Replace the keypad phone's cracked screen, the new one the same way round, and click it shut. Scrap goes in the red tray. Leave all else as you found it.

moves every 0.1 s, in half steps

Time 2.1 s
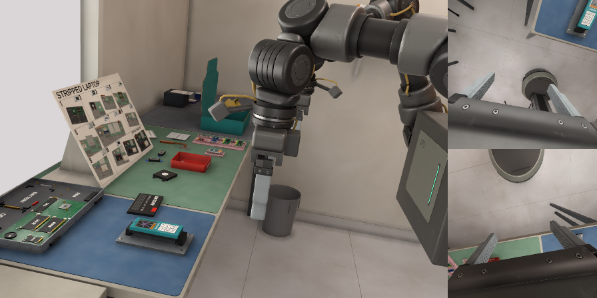C518 R555577509500600500483500401110e615488544 L525573404500600500517500599110e582505379

hold
R500496500 L500496500
R500488500e500490500 L500488500e500490500
R500478500e500476500 L500478500e500478500
R502466501e500464500 L502466501e501464498
R502456501e500456500 L502456501e500456500
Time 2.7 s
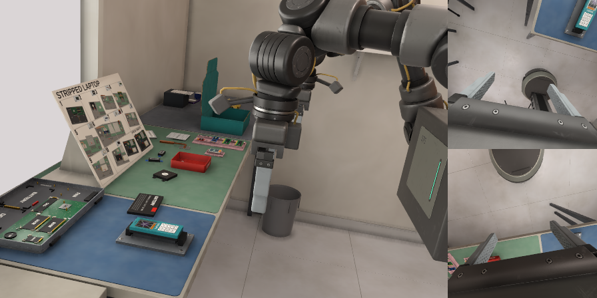C518 R555573509500600500483500401110e615484544 L525569404500600500517500599110e582501379

R500446500e502452501 L502444501e501450504
R500442500e504450499 L500440500e502448507
R500446500e502452499 L500446500e501450504
R502452501e500454500 L500452500e499452502
R500454500e500454500 L500454500e500454500
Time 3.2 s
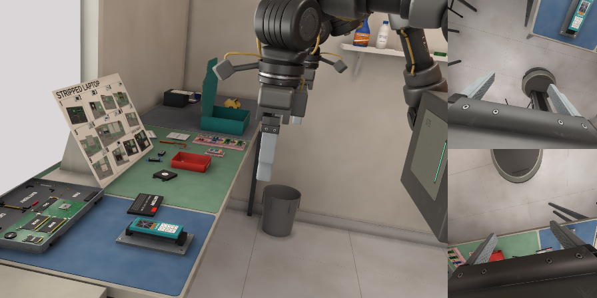C518 R555561509500600500483500401110e616472543 L525557404500600500517500599110e582489380

R500456500e500454500 L500456500e500456500
R500454500e500454500 L499456502e500454500
R500452500e500454500 L499452502e500452500
R500454500e500454500 L500454500e500454500
R500458500e498454499 L500456500e499456498
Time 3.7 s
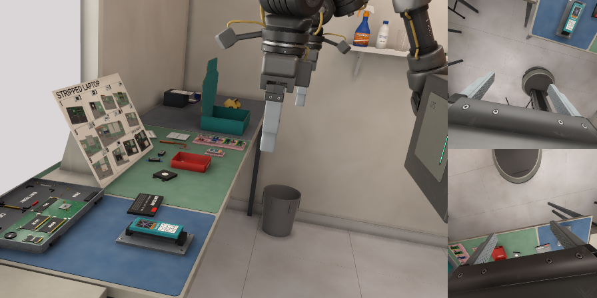C518 R555549509500600500483500401110e616461543 L525545404500600500517500599110e582478380

R500454500e500454500 L500454500e500454500
R500454500e499454502 L500454500e500454500
R502454501e499454502 L500454500e500454500
R502454501e500454500 L502452501e500454500
R500454500e500454500 L502454501e500454500
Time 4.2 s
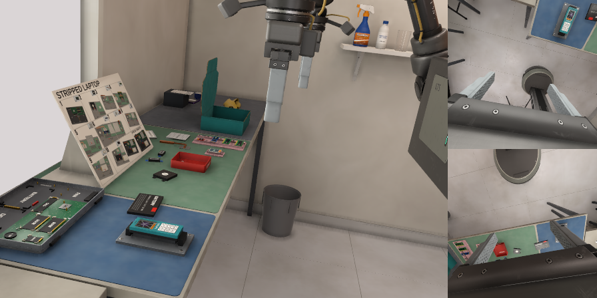C518 R555538509500600500483500401110e615450544 L525534404500600500517500599110e582467380

R500454500e500454500 L500454500e500454500
R500456500e500454500 L500456500e501454498
R499454502e500454500 L500454500e500454500
R499458502e500456500 L502458501e499456498
R502464501e496456501 L500464500e498460493
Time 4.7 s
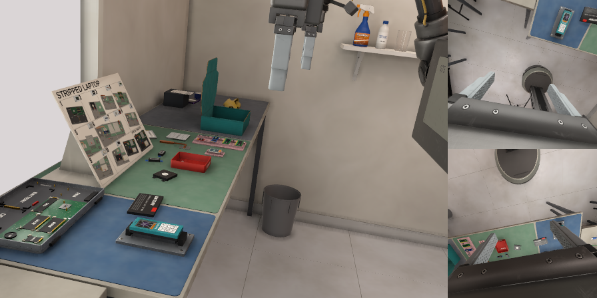C518 R555527509500600500483500401110e615439543 L525523404500600500517500599110e582456380

R502476501e494468500 L500476500e496472493
Le497486495
hold
hold
R500498500
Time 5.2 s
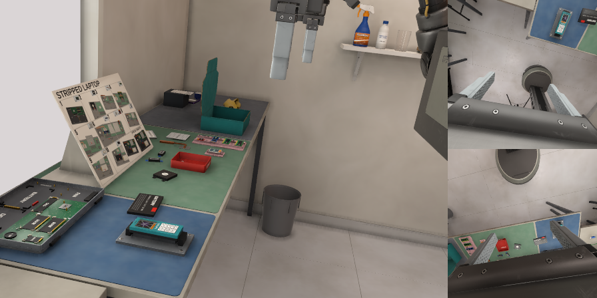C518 R555524509500600500483500401110e615435544 L525520404500600500517500599110e582453378

hold
hold
B503500502
B512500509
B525500520
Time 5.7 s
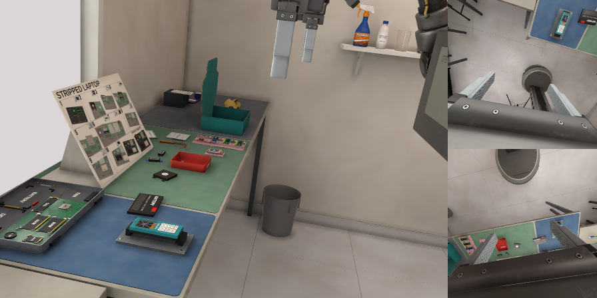C518 R554524509500600500484500401110e612435544 L525520403500600500516500599110e581453378

R492502500 B538501531
L488506499 B549502540
R488504497 L491506495 B557502546
B563503548
B565503551
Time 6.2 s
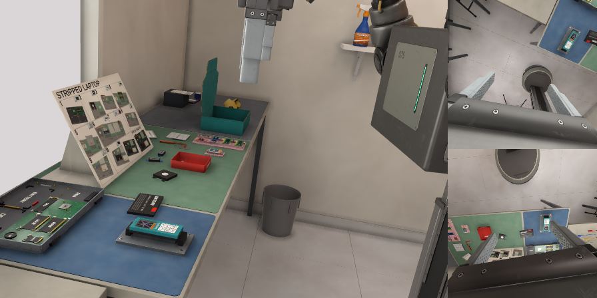C518 R524524495500600500498500400110e577435538 L510520386500600500501500600110e571453369

B564503550
B560503546
B553502542
B544502535
B534501526
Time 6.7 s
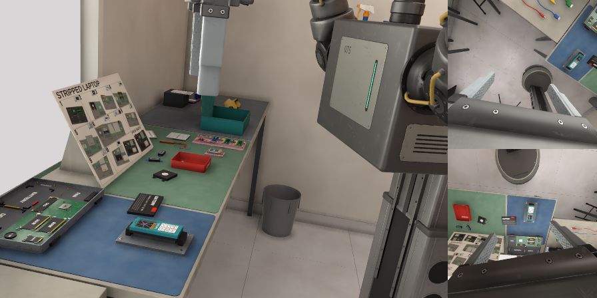C518 R493524473500600500515500401110e539435525 L497521364500600500485500599110e560453358

B520501515
L507494506
R508496507 L506494508
hold
hold
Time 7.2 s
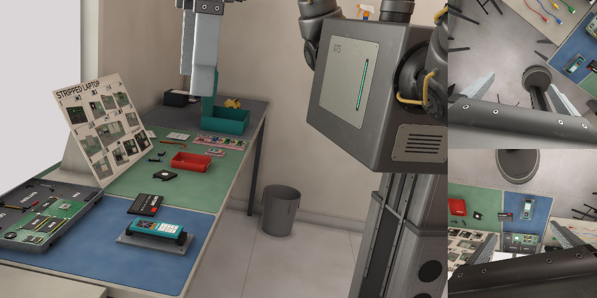C518 R490524470500600500517500401110e533435523 L497520361500600500482500598110e558453356

hold
hold
hold
hold
hold
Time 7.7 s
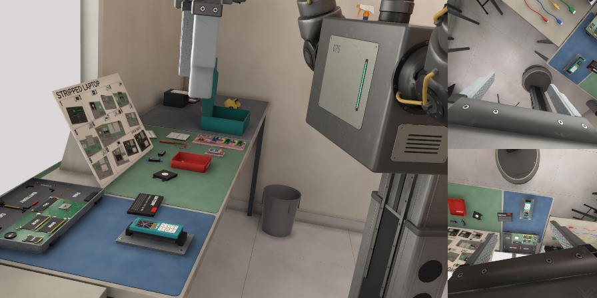C518 R489524470500600500517500402110e533435522 L496520360500600500482500598110e558453356

hold
hold
R497516497500518500460e477510506
R495532496500540500460e455522510
R490556497500568500460e430538513
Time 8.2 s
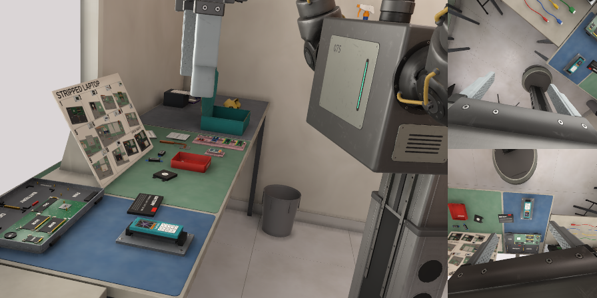C518 R489526470500600500510500401106e529437523 L496520360500600500482500598110e558453356

R487572496500586500463e423546507
R485582494500600500500e425552499
R486584492500604500500e433552493
R488586490500606500500e436556492
R488584492500604500500e438558492
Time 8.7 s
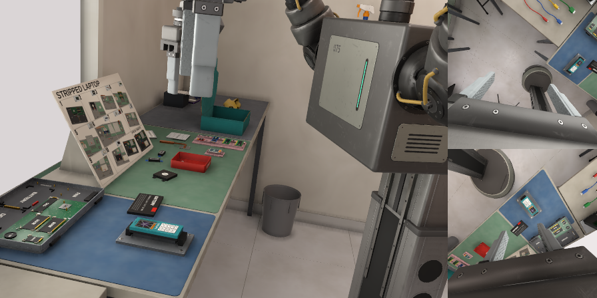C518 R485546468500600501433501426061e512449523 L496520360500600500482500598110e558453356

R488584492498604499500e440562491
R487584494500606500500
R487586494500606500500
R486586492500606500500
R486586492500606500500
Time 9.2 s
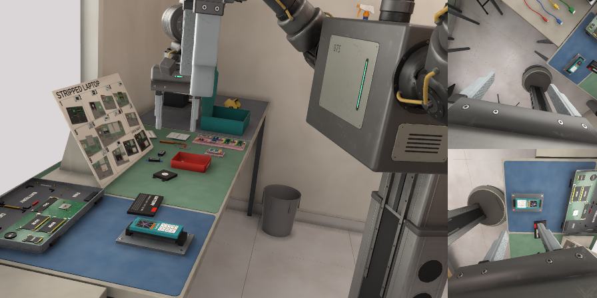C518 R482566466501600500400501504061e498465520 L496520361500600500482500598110e558452356

R486584492500606500500
R488586492499606502500e462576487
R487584494499606502500e467576486
R487584494500606500500e468580487
R486584492500606500500e470584489
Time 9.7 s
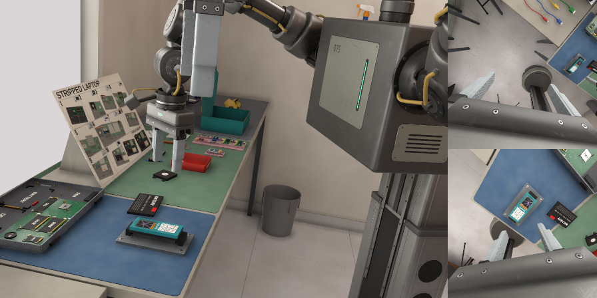C518 R479587464500600500439500580061e489484517 L496520361500600500482500598110e558453356

R486586492500604500500e474586488
R485584494500602500500e478586489
R489582495500586500500e484578491
R493576496500566500500e488572490
R497562497499538502500
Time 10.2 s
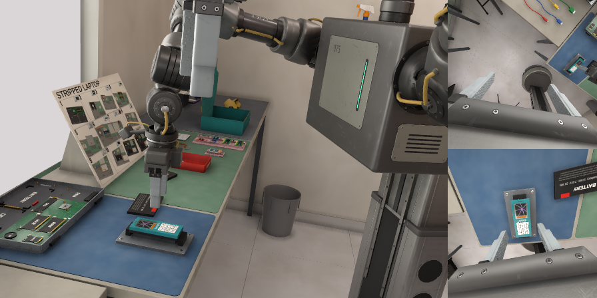C518 R476607463501600500510500599061e484504515 L496520361500600500482500598110e558453356

R498544499499518502500
R500522500
R500508500
R500500500500500500500
hold
hold
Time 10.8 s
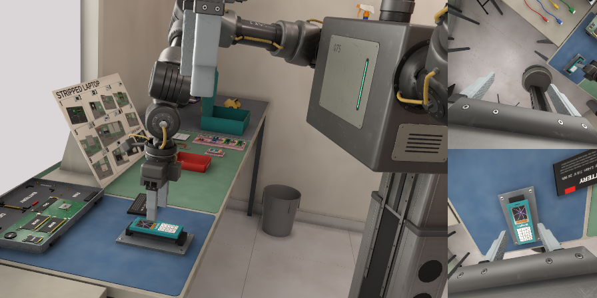C518 R476613463500600500519500598061e484509514 L496520361500600500482500598110e558452356

R500512500
R502528501
R504542501
R504544501
R502536501
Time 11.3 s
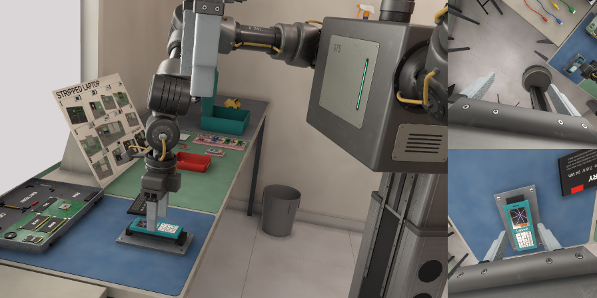C518 R476619463500600500518500598061e483514513 L496520361500600500482500598110e558452356

R501528498
hold
R502506501
hold
R499500502500500500479
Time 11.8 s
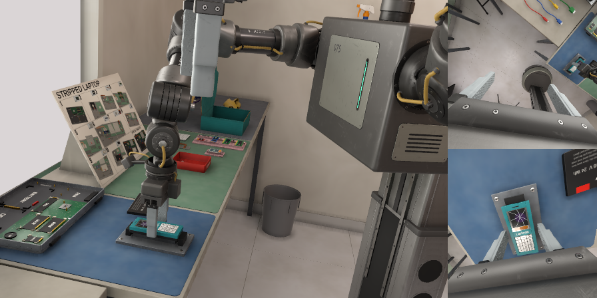C518 R477623463500600500518500598061e484517512 L496520361500600500482500598110e558452356

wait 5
R502500501500500500490
hold
hold
R502492501
R502484501
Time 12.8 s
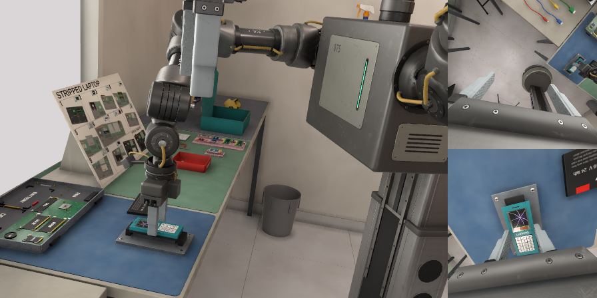C518 R477623463500600500519500598047e484517512 L496520360500600500482500598110e558452356

R502476501
R501466502
R508470515
R516470532
R530480561
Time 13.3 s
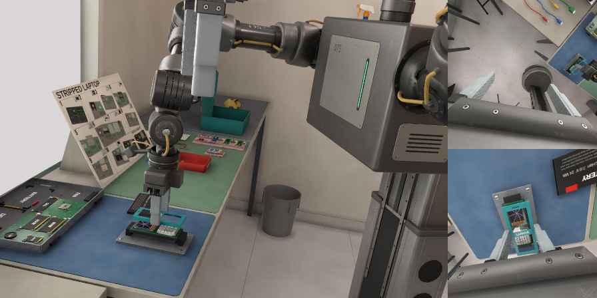C518 R478617465500600500518500598047e483512516 L496520360500600500482500598110e558452356

R540492585e486480575
R548502599e487486586
R549512598e491496581
R536536575
R523560544
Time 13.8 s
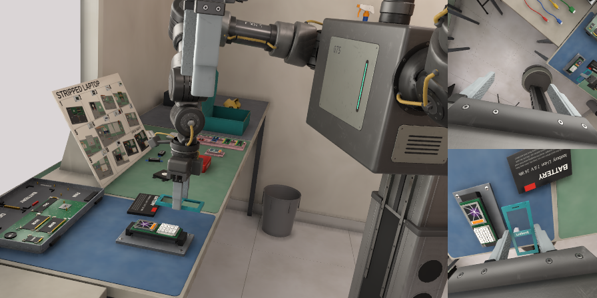C518 R488618486500600499519501598047e480511534 L496520361500600500482500598110e558453356

R509566519
R503556505e499554504 Le500498500
R500536500e500546508
R502524501500500500511e500534506
R501512502e500516506
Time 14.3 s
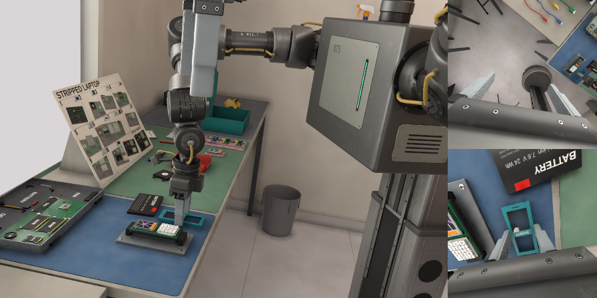C518 R489629488500600500518500598047e480522536 L496520360500600500482500598110e558452356

Re500506500
hold
hold
hold
hold
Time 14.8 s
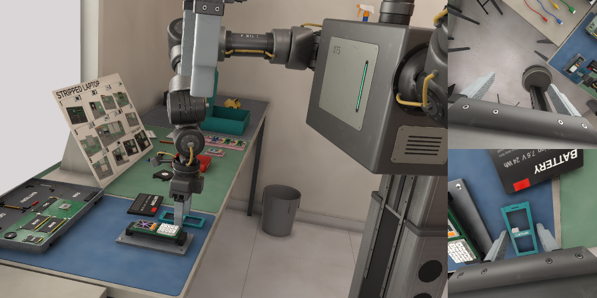C518 R489630488500600500518500598058e480523536 L496520361500600500482500598110e558453357

R500482500
R499462498500500500486
R492436491
R487424482
R467436457
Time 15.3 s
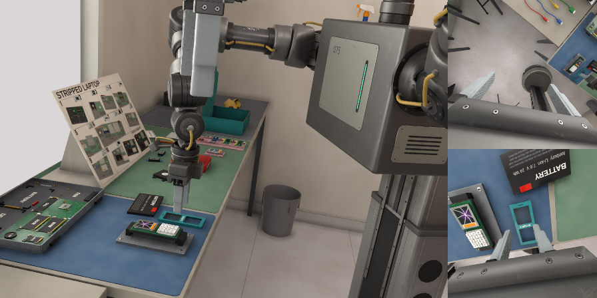C518 R487618486500600500518500598044e480515536 L496520361500600500482500598110e558453357

R451462433
R438486419
R436496419
R445500430
R455500441499500502500
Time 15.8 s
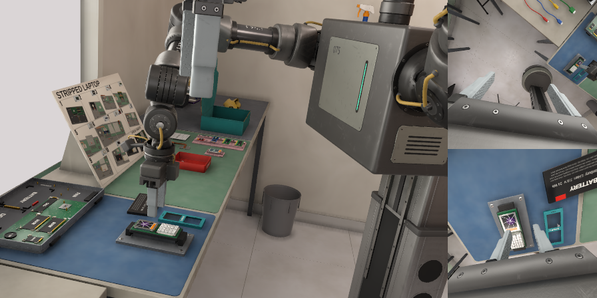C518 R474615468501600500519500598044e481514522 L496520360500600500482500598110e558453357

R470504460
R482508476
R491506489
hold
hold
hold
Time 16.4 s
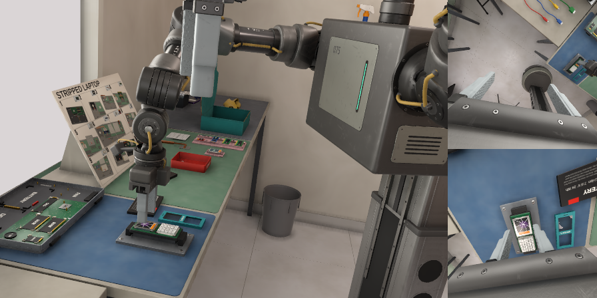C518 R470616464500600500518500598044e483515515 L496520361500600500482500598110e558453357

R499514502
R499528502
R501534502
R500526500
R500516500
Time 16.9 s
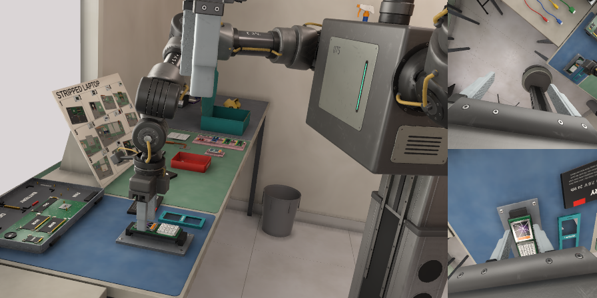C518 R470622464500600500518500598044e483519515 L496520361500600500482500598110e558453357

hold
hold
R502498501500500500482
hold
hold
hold
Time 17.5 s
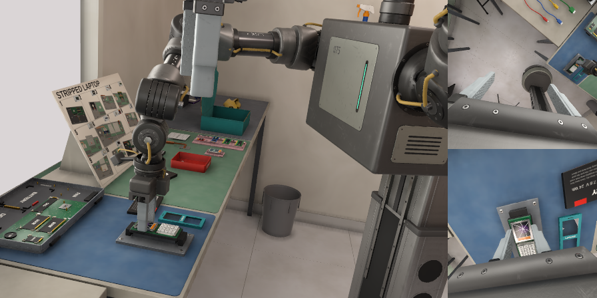C518 R470622464500600500518500598037e483520514 L496520360500600500482500598110e558453357

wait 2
R500492500e499490498
R499484502e500482500
R498472501
R491468504
R462476508
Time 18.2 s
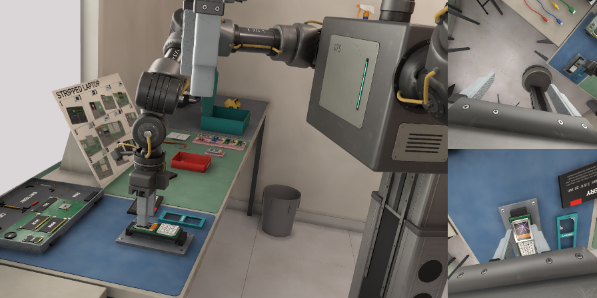C518 R470618464500600500518500598037e483516515 L496520361500600500482500598110e558452356

R425488514
R396498520
R389504522
R403524519
R427546514e516570459
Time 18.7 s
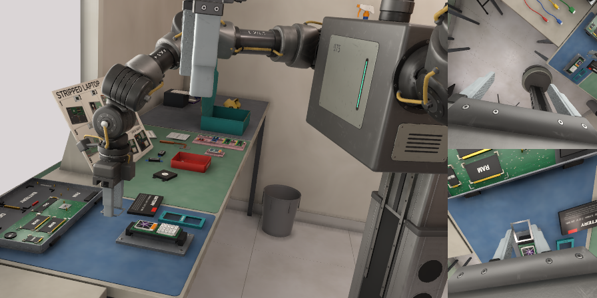C518 R448618468501600500519500598037e484519510 L496520361500600500482500598110e558452356

R460560507e518578466
R486556504e514564479
R499544502
R502528501499500502510
R502514501500500500507
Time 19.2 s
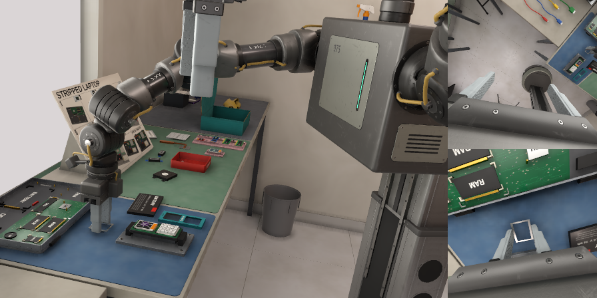C518 R443629469500600500518500598037e487533505 L496520361500600500482500598110e558452356

R500506500500500500500
hold
hold
hold
hold
hold
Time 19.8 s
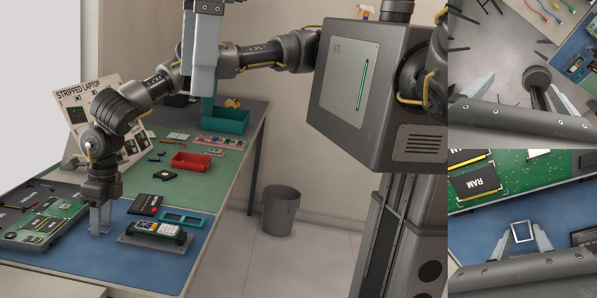C518 R443630469500600500518500598044e488534504 L496520361500600500482500598110e558452356

R500480500
R502460501
R515436498
R537428494
R567442486
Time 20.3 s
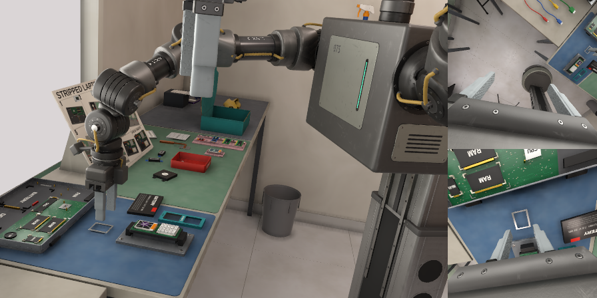C518 R447619468500600500518500598044e484525510 L496520361500600500482500598110e558452356

R592468483
R602492480
R593500481
R573514484e498504501
R551526490
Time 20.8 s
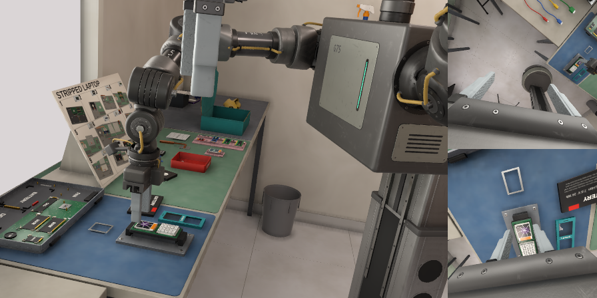C518 R468618464500600500518500598044e482521517 L496520361500600500482500598110e558452356

R528532496
R513530500
R504520501
R500508500
hold
R500498500500500500487
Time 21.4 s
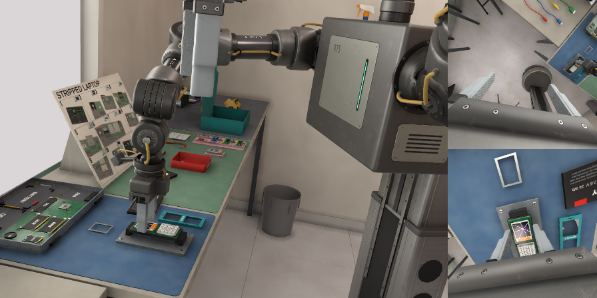C518 R470622464500600500518500598044e483524516 L496520361500600500482500598110e558452356

hold
hold
R500500500
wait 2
R501480502500500500496
R501462511
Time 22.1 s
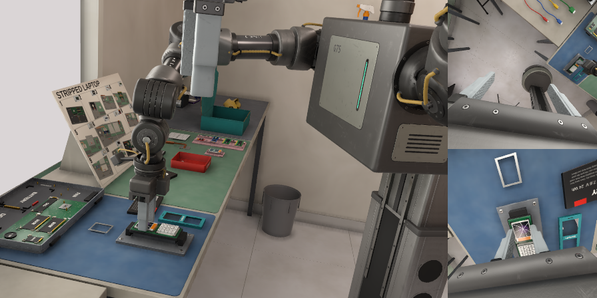C518 R470622464500600500518500598033e483523516 L496520361500600500482500598110e558452356

R505458541
R509470576
R513486604
R516494617
R518500624e497486618
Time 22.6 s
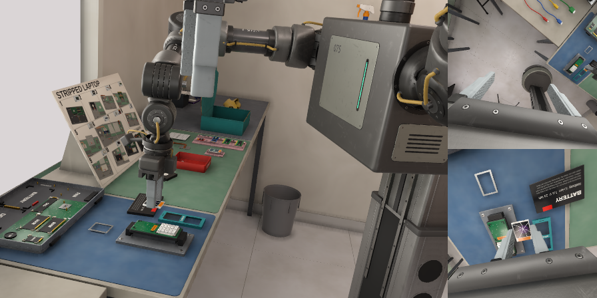C518 R472615481500600500518500598033e480518535 L496520361500600500482500598110e558452356

R518500624
R518500624
R517500622
R516500623
R516500623
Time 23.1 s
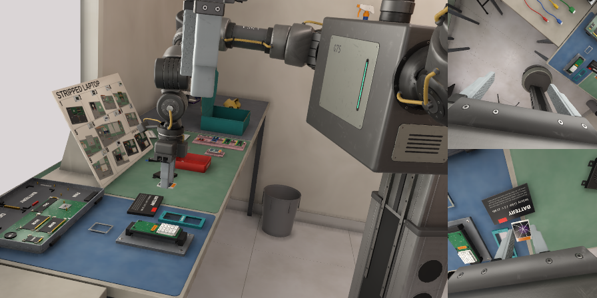C518 R476615508500600500518500598033e483516564 L496520360500600500482500598110e558452356

R516500623e541492616
R518500624e548492612
R518500624e557492612
R518500624e563496606
R515500625e571494606
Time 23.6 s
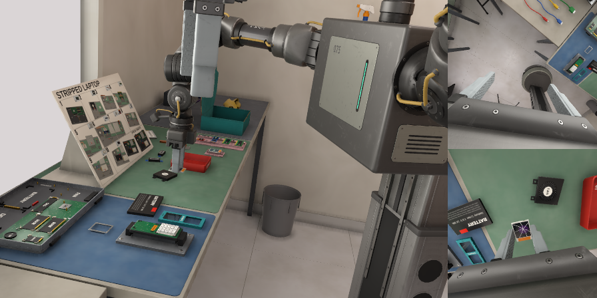C518 R480615541500600500518500598033e495515591 L496520361500600500482500598110e558453356

R516500623
R516500623
R517500622
R517500622e592518583
R517502620
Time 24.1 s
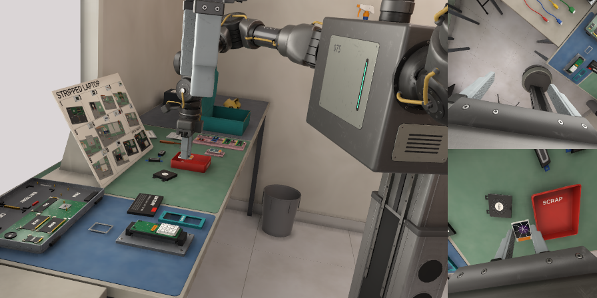C518 R484615567500600500518500598033e515516614 L496520361500600500482500598110e558452356

R516506609
R511512591
R506522558
R503526526
R500520506
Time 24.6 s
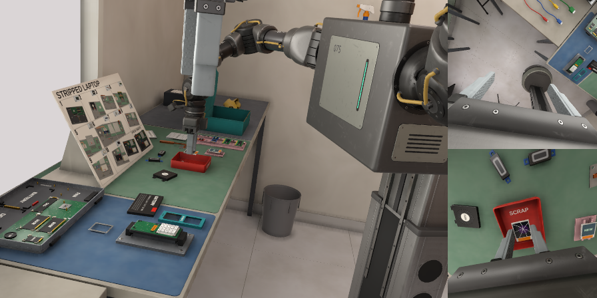C518 R487619589500600500518500598033e528519622 L496520361500600500482500598110e558453356

hold
hold
hold
R503516497
R503530497
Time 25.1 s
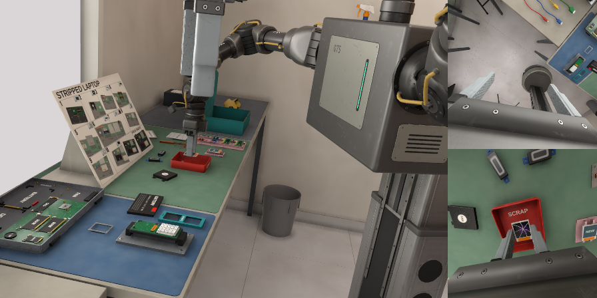C518 R487621589500600500518500598033e527520622 L496520361500600500482500598110e558452356

R503540497
R500536500
R500530500
R502522501499500502511
hold
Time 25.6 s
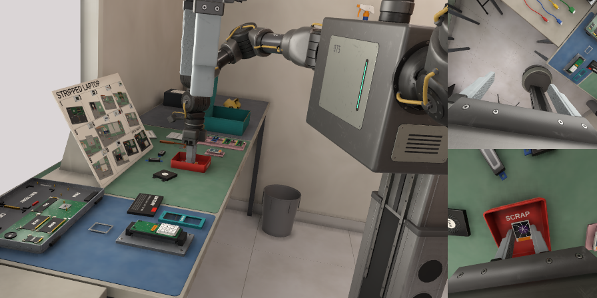C518 R487629589500600500518500598039e525523620 L496520361500600500482500598110e558452356

hold
R500500500500500500500
hold
hold
R500478500
R503454503
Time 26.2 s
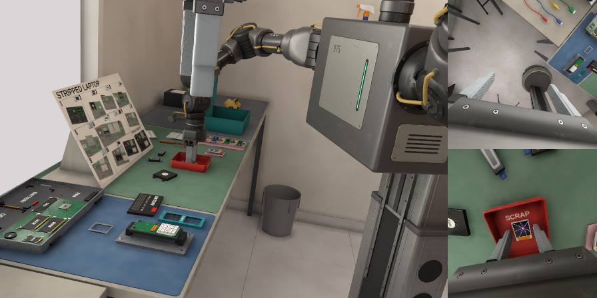C518 R487627589500600500518500598044e525523621 L496520361500600500482500598110e558453356

R514438525
R529442552
R545460582
R554484599
R557498611
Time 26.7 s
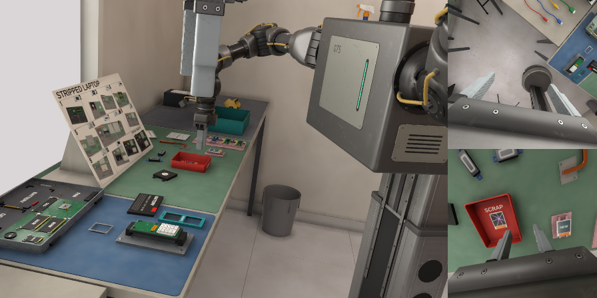C518 R496618605500600500518501598044e542521629 L496520361500600500482500598110e558453356

R559502611
R554502599
R546504584
R530512555
R514520529
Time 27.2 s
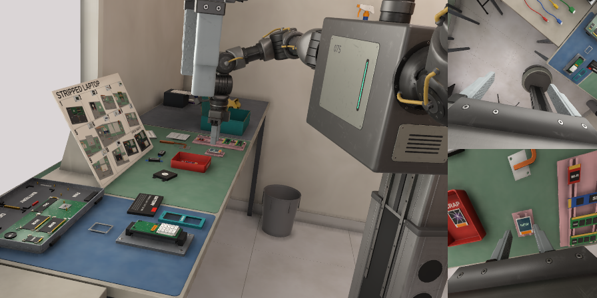C518 R506619624500600499518501598044e560523633 L496520361500600500482500598110e558453356

R504518509
hold
hold
hold
hold
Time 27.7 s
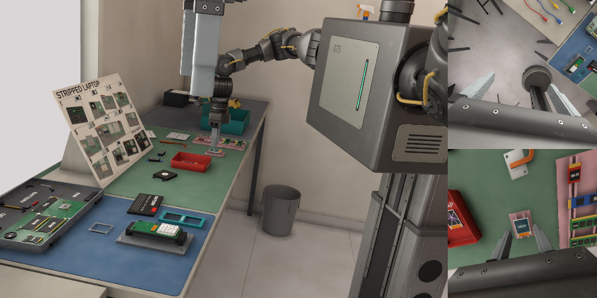C518 R507621625500600500518500598044e560523633 L496520361500600500482500598110e558453356

hold
hold
R499500498
hold
hold
hold
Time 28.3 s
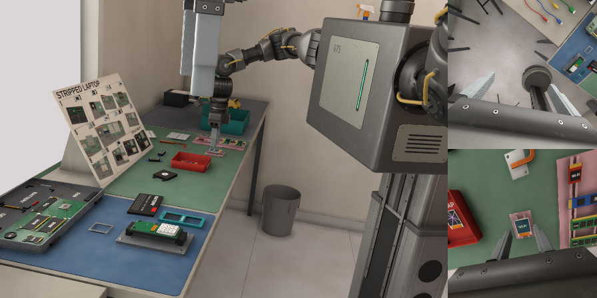C518 R506621625500600500518500598044e560523633 L496520361500600500482500598110e558453356

R504514499
R506528500
R508534500
R504528501
R502516501
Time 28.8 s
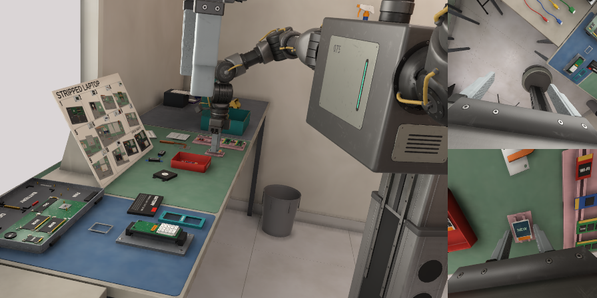C518 R507626625500600500518500598044e558523633 L496520361500600500482500598110e558453356

hold
hold
R500500500500500500487
hold
hold
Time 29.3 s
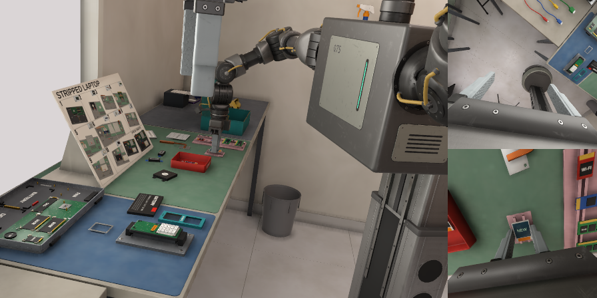C518 R508627625500600500518500598033e557523633 L496520361500600500482500598110e558452356

R500500500500500500496
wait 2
R501478498
R498456493
R492440469
R487440438
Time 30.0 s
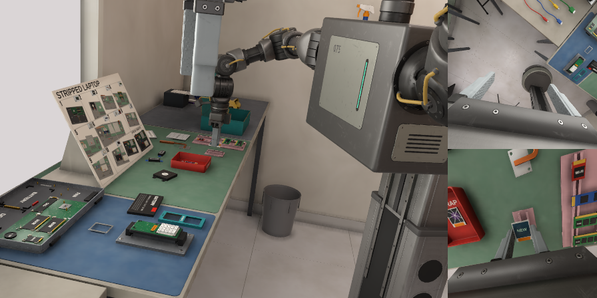C518 R507619621500600500518501598033e560523633 L496520361500600500482500598110e558453356

R479458408
R474482390
R472498383
R472502383
R472500381e403490469
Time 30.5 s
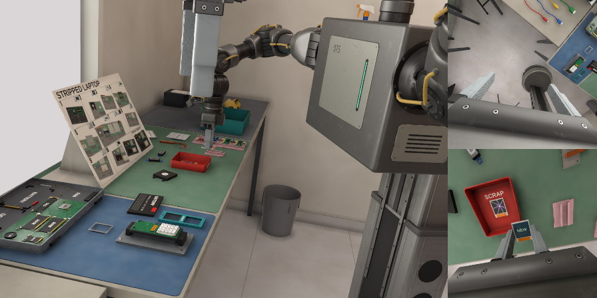C518 R501615598500600500518500598033e546522630 L496520361500600500482500598110e558452356

R474500382e395488461
R474498382e394488450
R474498384e394496442
R472498381e392496433
R474500382e393496425
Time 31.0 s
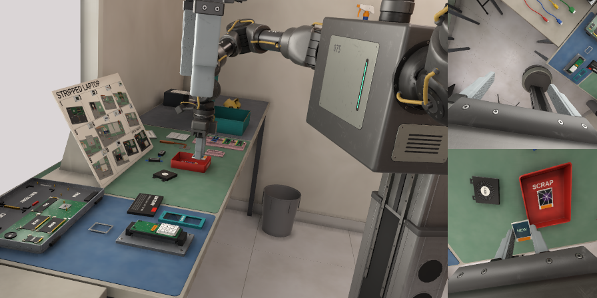C518 R495615570500600500518500598033e521520618 L496520361500600500482500598110e558452356

R474500382
R474500382
R472500381
R472498381
R474498384e425498393
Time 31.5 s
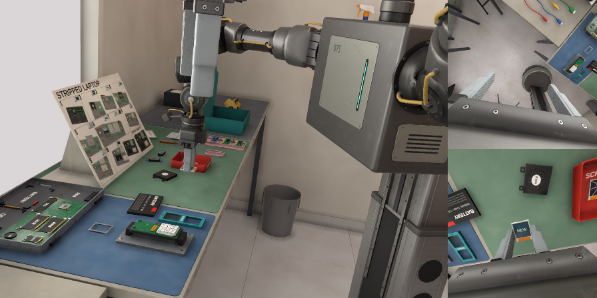C518 R488615542500600500518500598033e498520595 L496520361500600500482500598110e558452356

R474498382e433498389
R472500383e441500387
R474500384e450502387
R474500382
R472498381
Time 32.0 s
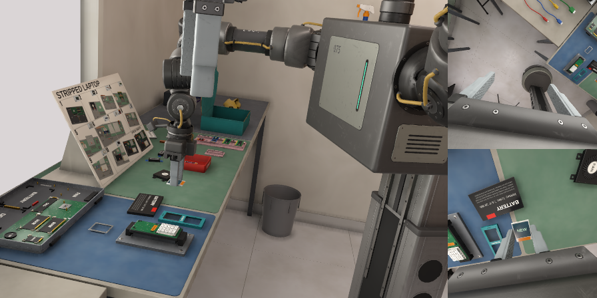C518 R481615511500600500518500598033e484520568 L496520361500600500482500598110e558453356

R474498384
R472498381
R472500381
R474500384
R474500384
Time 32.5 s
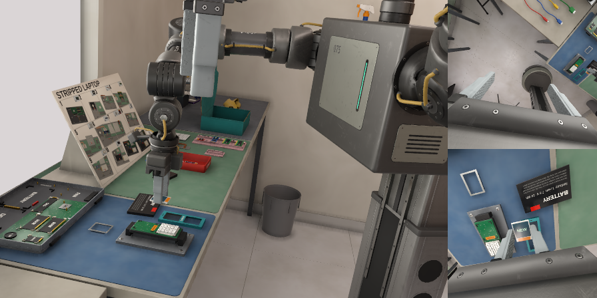C518 R474615482500600500518500598033e480522540 L496520361500600500482500598110e558453356

R474500388
R478506404e512504401
R483514424e513508418
R490522455e509512446
R495526480
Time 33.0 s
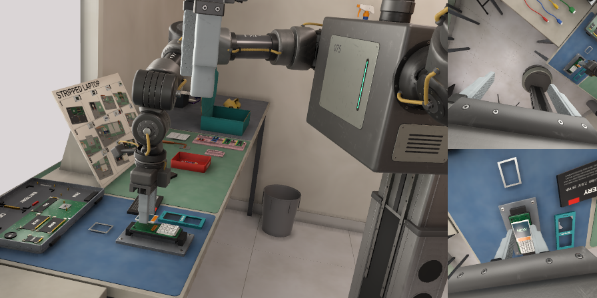C518 R470618464500600500518500598033e482524518 L496520360500600500482500598110e558452356

R499520498
hold
hold
hold
hold
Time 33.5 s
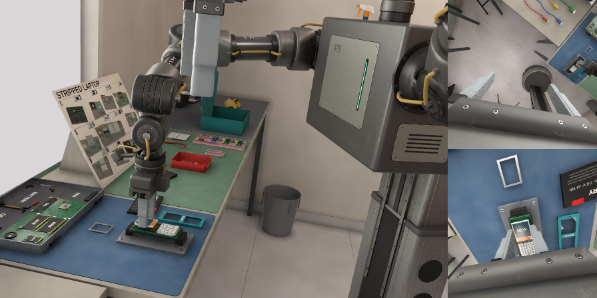C518 R470620464500600500518500598033e482525518 L496520361500600500482500598110e558452356

R500504500
R500510500
R500514500
R500510500500500500511
hold
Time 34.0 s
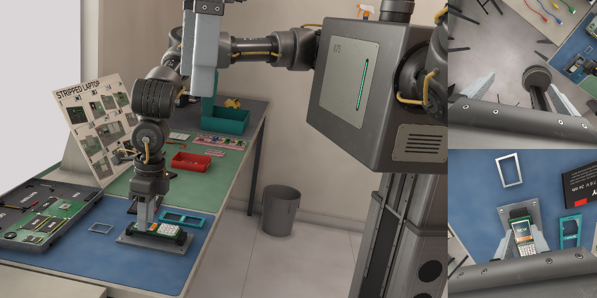C518 R470622464500600500518500598043e483527517 L496520361500600500482500598110e558452356

hold
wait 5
R501500502
hold
hold
hold
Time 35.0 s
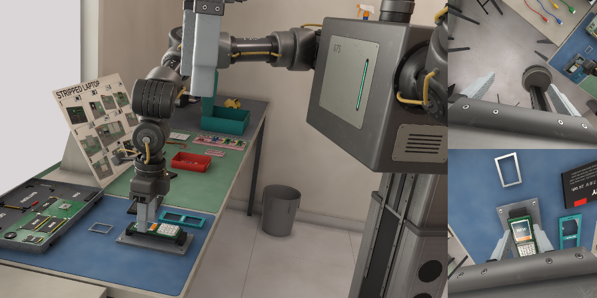C518 R470622464500600500518500598044e482527517 L496520361500600500482500598110e558452356

R496482501
R487466502
R454464509
R420478516
R398492522
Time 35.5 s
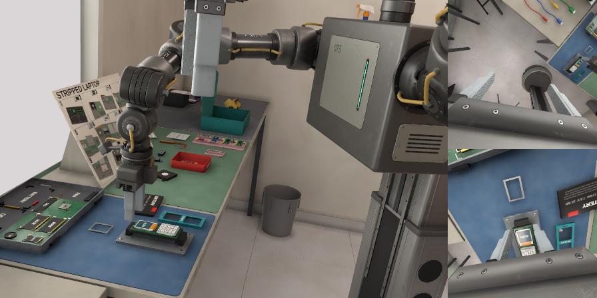C518 R460617466500600500518500598044e482523518 L496520361500600500482500598110e558452356

R392500520
R407516519
R432532511
R465538506
R487534502
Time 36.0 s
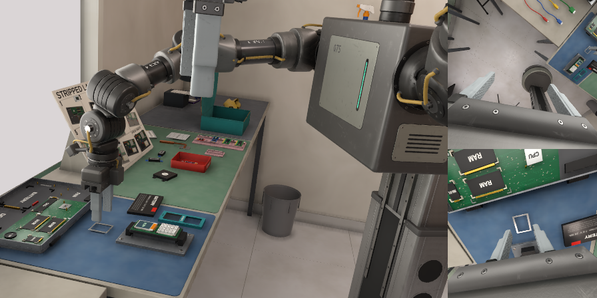C518 R443622469500600500518500598044e486528508 L496520360500600500482500598110e558452356

R498522501
hold
hold
hold
R500512500
R500526500
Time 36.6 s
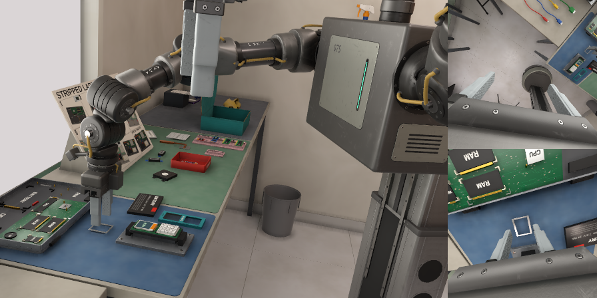C518 R443625469500600500518500598044e486531507 L496520361500600500482500598110e558452356

R500532500
R500528500
hold
R500508500
hold
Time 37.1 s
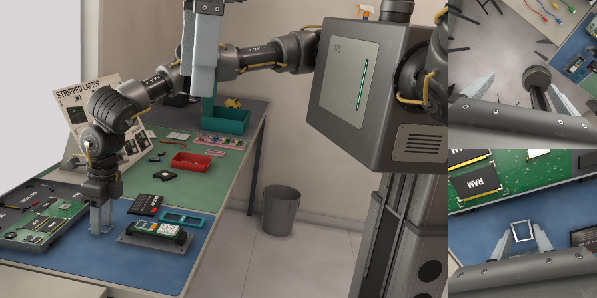C518 R443630469500600500518500598044e488535504 L496520361500600500482500598110e558452356

R500500500500500500482
hold
hold
hold
hold
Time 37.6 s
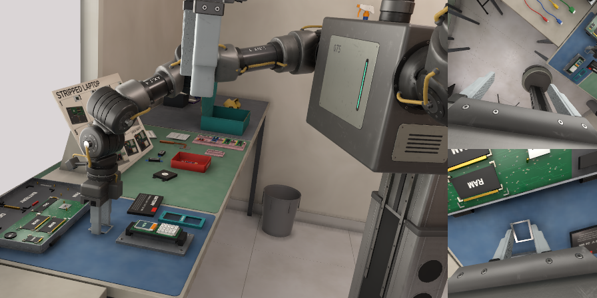C518 R443630469500600500518500598037e488535504 L496520361500600500482500598110e558452356

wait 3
R500478500
R504454501
R524428497
R553424490
R584444483
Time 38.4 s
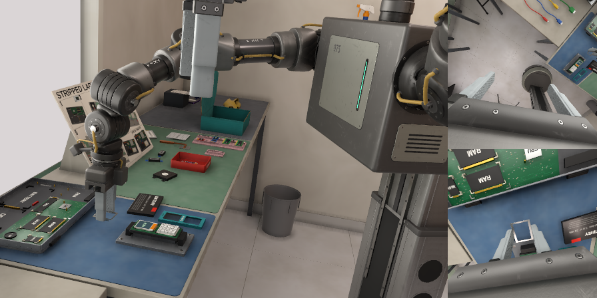C518 R447619468499600500518500598037e484526512 L496520360500600500482500598110e558452356

R606474481e485476544
R611498478e494490527
R593506481e497502512
R562518487
R531526494
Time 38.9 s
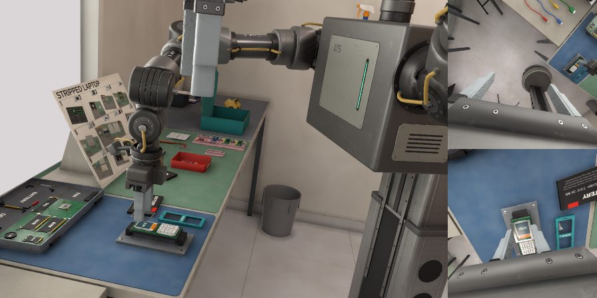C518 R469617464499600500518500598037e482524518 L496520360500600500482500598110e558452356

R509522498
hold
hold
hold
R502506501
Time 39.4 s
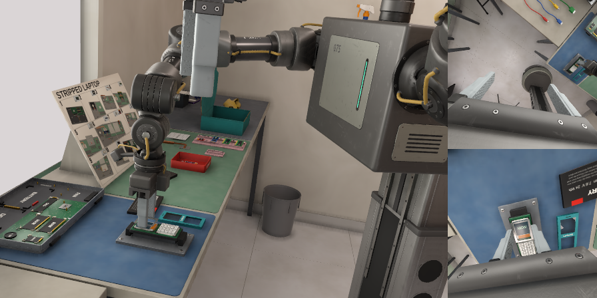C518 R470620464500600500518500598037e482526518 L496520361500600500482500598110e558452356

R502512501
R502518501
R499516502
R499518502
R499520502
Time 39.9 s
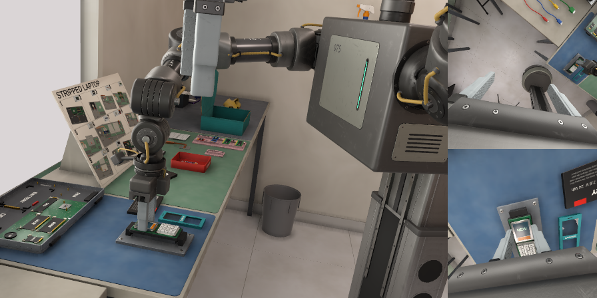C518 R470622464500600500518500598037e483527518 L496520361500600500482500598110e558452356

R499522502
hold
hold
hold
hold
R502512501
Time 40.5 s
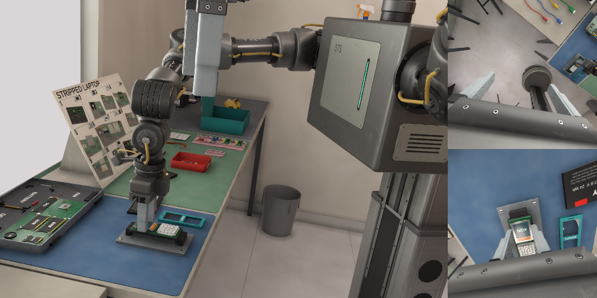C518 R470623464499600500518500598037e483528517 L497520361500600500482500598110e558452356

R502508501
R502504501
R502500501501500498513
R502498501
hold
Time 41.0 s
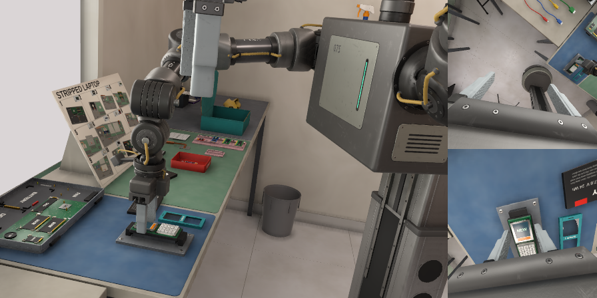C518 R470623464500600500518500598050e483528517 L496520361500600500482500598110e558452356

hold
R499496502500500500512
R503478505
R511462514
R532464541e488458547
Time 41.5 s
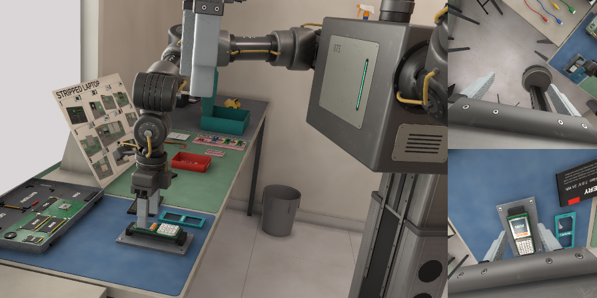C518 R472618465500600500518500598062e482525519 L496520360500600500482500598110e558452356

R555478570e486462571
R573492592e487476588
R574500595e492498591
R564520581e497516576
R549536562e500528550
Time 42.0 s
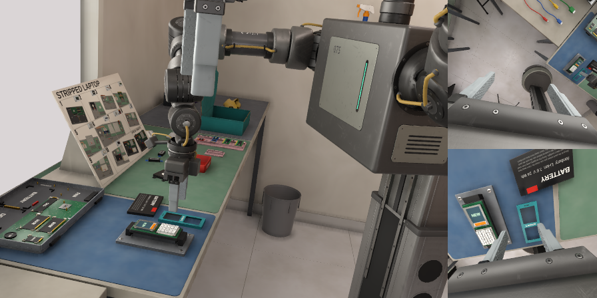C518 R487618485500600500518500598062e480521538 L496520361500600500482500598110e558453357

R528542533e502532523
R513538514e502526509
R503526503500500500500
hold
R500500500
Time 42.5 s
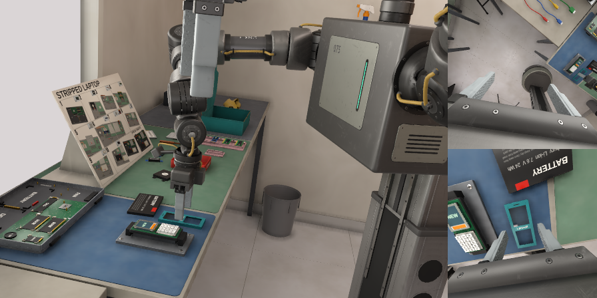C518 R489624488500600500518500598062e480527541 L496520360500600500482500598110e558453356

hold
hold
R500514500
R500526500
R500532500
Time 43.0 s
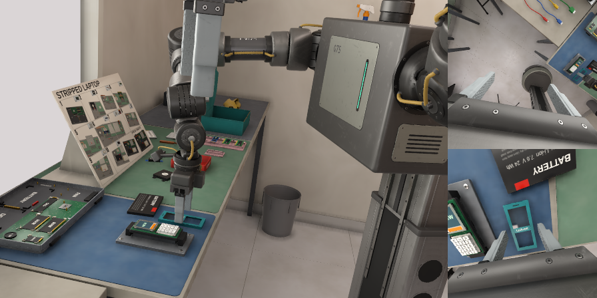C518 R489627488500600500518500598062e480528541 L496520361500600500482500598110e558453356

R500526500
R500516500
hold
hold
R500500500500500500479
hold
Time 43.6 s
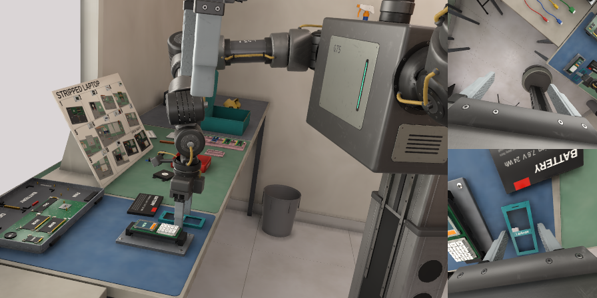C518 R489630488500600500518500598062e480531540 L496520361500600500482500598110e558453356

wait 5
R500500500500500500490
hold
hold
hold
hold
R502476501
R499452498
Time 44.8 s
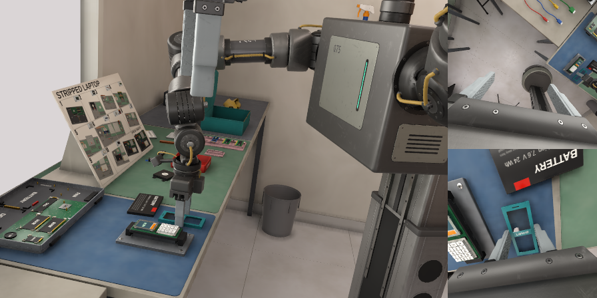C518 R489629488500600500518500598047e480530540 L496520361500600500482500598110e558453356

R490430478
R476426453
R462446422
R451474402
R452498401
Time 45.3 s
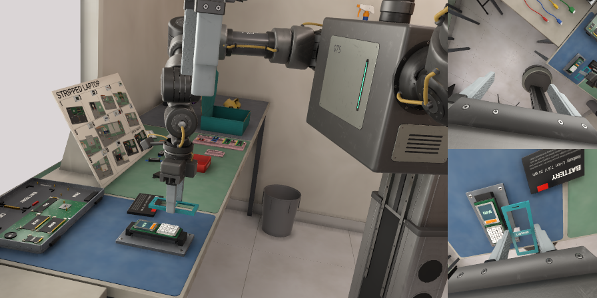C518 R484616478500600500518500598047e480521530 L496520361500600500482500598110e558453356

R457506412e515502415
R473516444e512504439
R485522473e508512467
R494518492
hold
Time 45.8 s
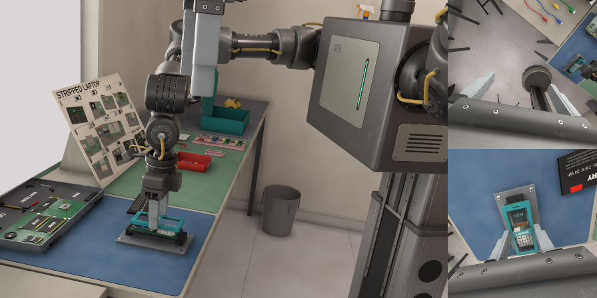C518 R477619463500600500518500598047e482523517 L496520361500600500482500598110e558452356

hold
hold
hold
R502506501
R502514501
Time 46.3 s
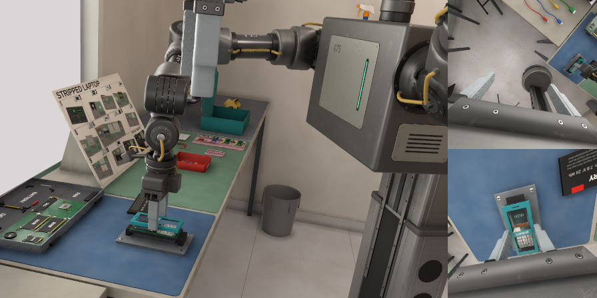C518 R477620462500600500518500598047e482523517 L496520360500600500482500598110e558452356

R502518501
R500516500
R500514500
R500514500
R500516500
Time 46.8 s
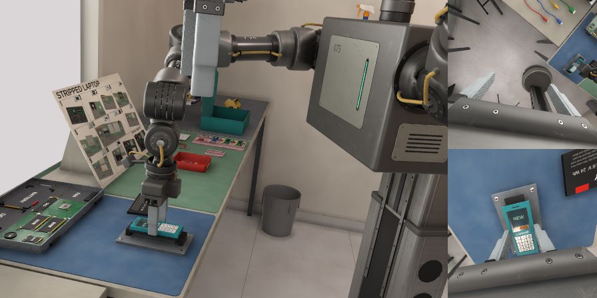C518 R477623463500600500518500598047e483526516 L496520361500600500482500598110e558452356

R500520500
R500522500
hold
hold
R502514501
R502510501
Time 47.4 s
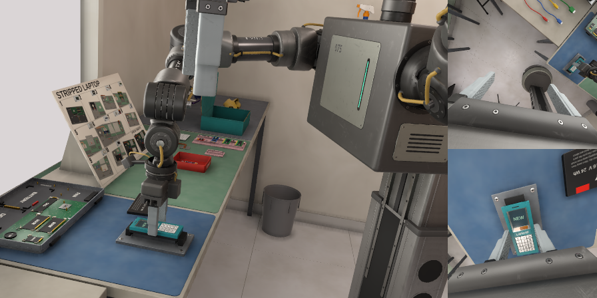C518 R477623462500600500519500598047e483526516 L497520361500600500482500598110e558452356

R502504501
R502498501500500500513
hold
hold
hold
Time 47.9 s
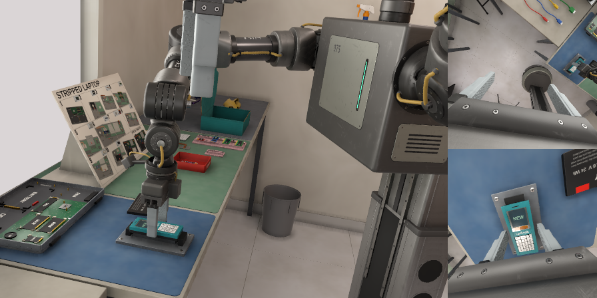C518 R477623462500600500518500598060e483526516 L496520361500600500482500598110e558452356

R500496500
R500482500
R500464500
R499442502
R499426502
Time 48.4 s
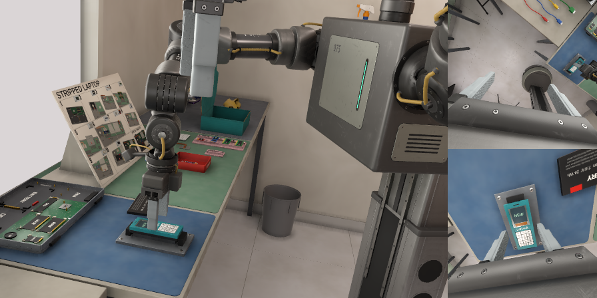C518 R477618462500600500519500598060e482522517 L496520361500600500482500598110e558452356

R500422500e501430504
R500432500e504426501
R502450501
R500464500
R500484500
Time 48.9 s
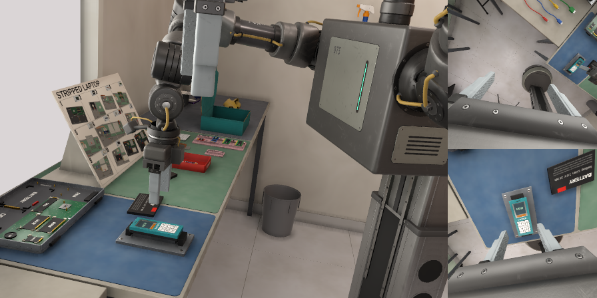C518 R477602463500600500519500598060e483508518 L496520360500600500482500598110e558453357

hold
hold
R502500501
hold
hold
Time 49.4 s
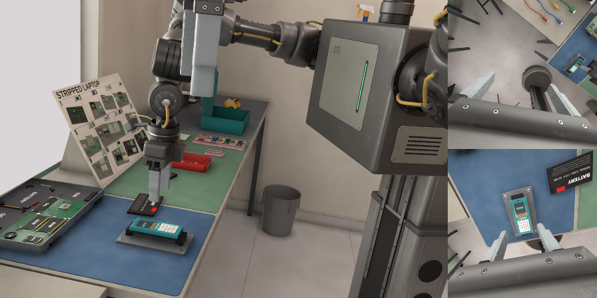C518 R477601463500600500519500598060e483508518 L496520361500600500482500598110e558453357

hold
hold
hold
hold
hold
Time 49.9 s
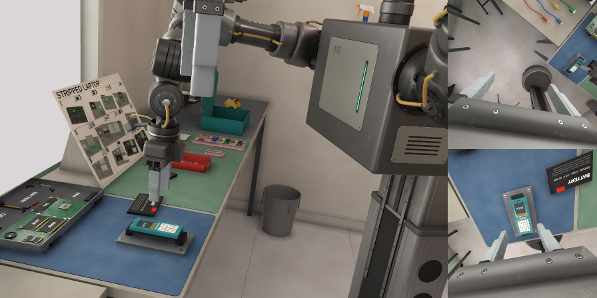C518 R477601463500600500519500598060e483508518 L496520361500600500482500598110e558453357

hold
hold
hold
hold
hold
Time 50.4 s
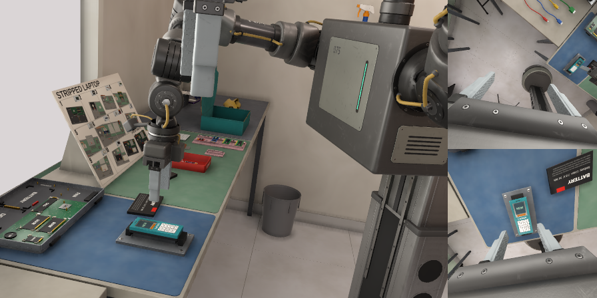C518 R477601463500600500519500598060e483508518 L496520361500600500482500598110e558453357

done
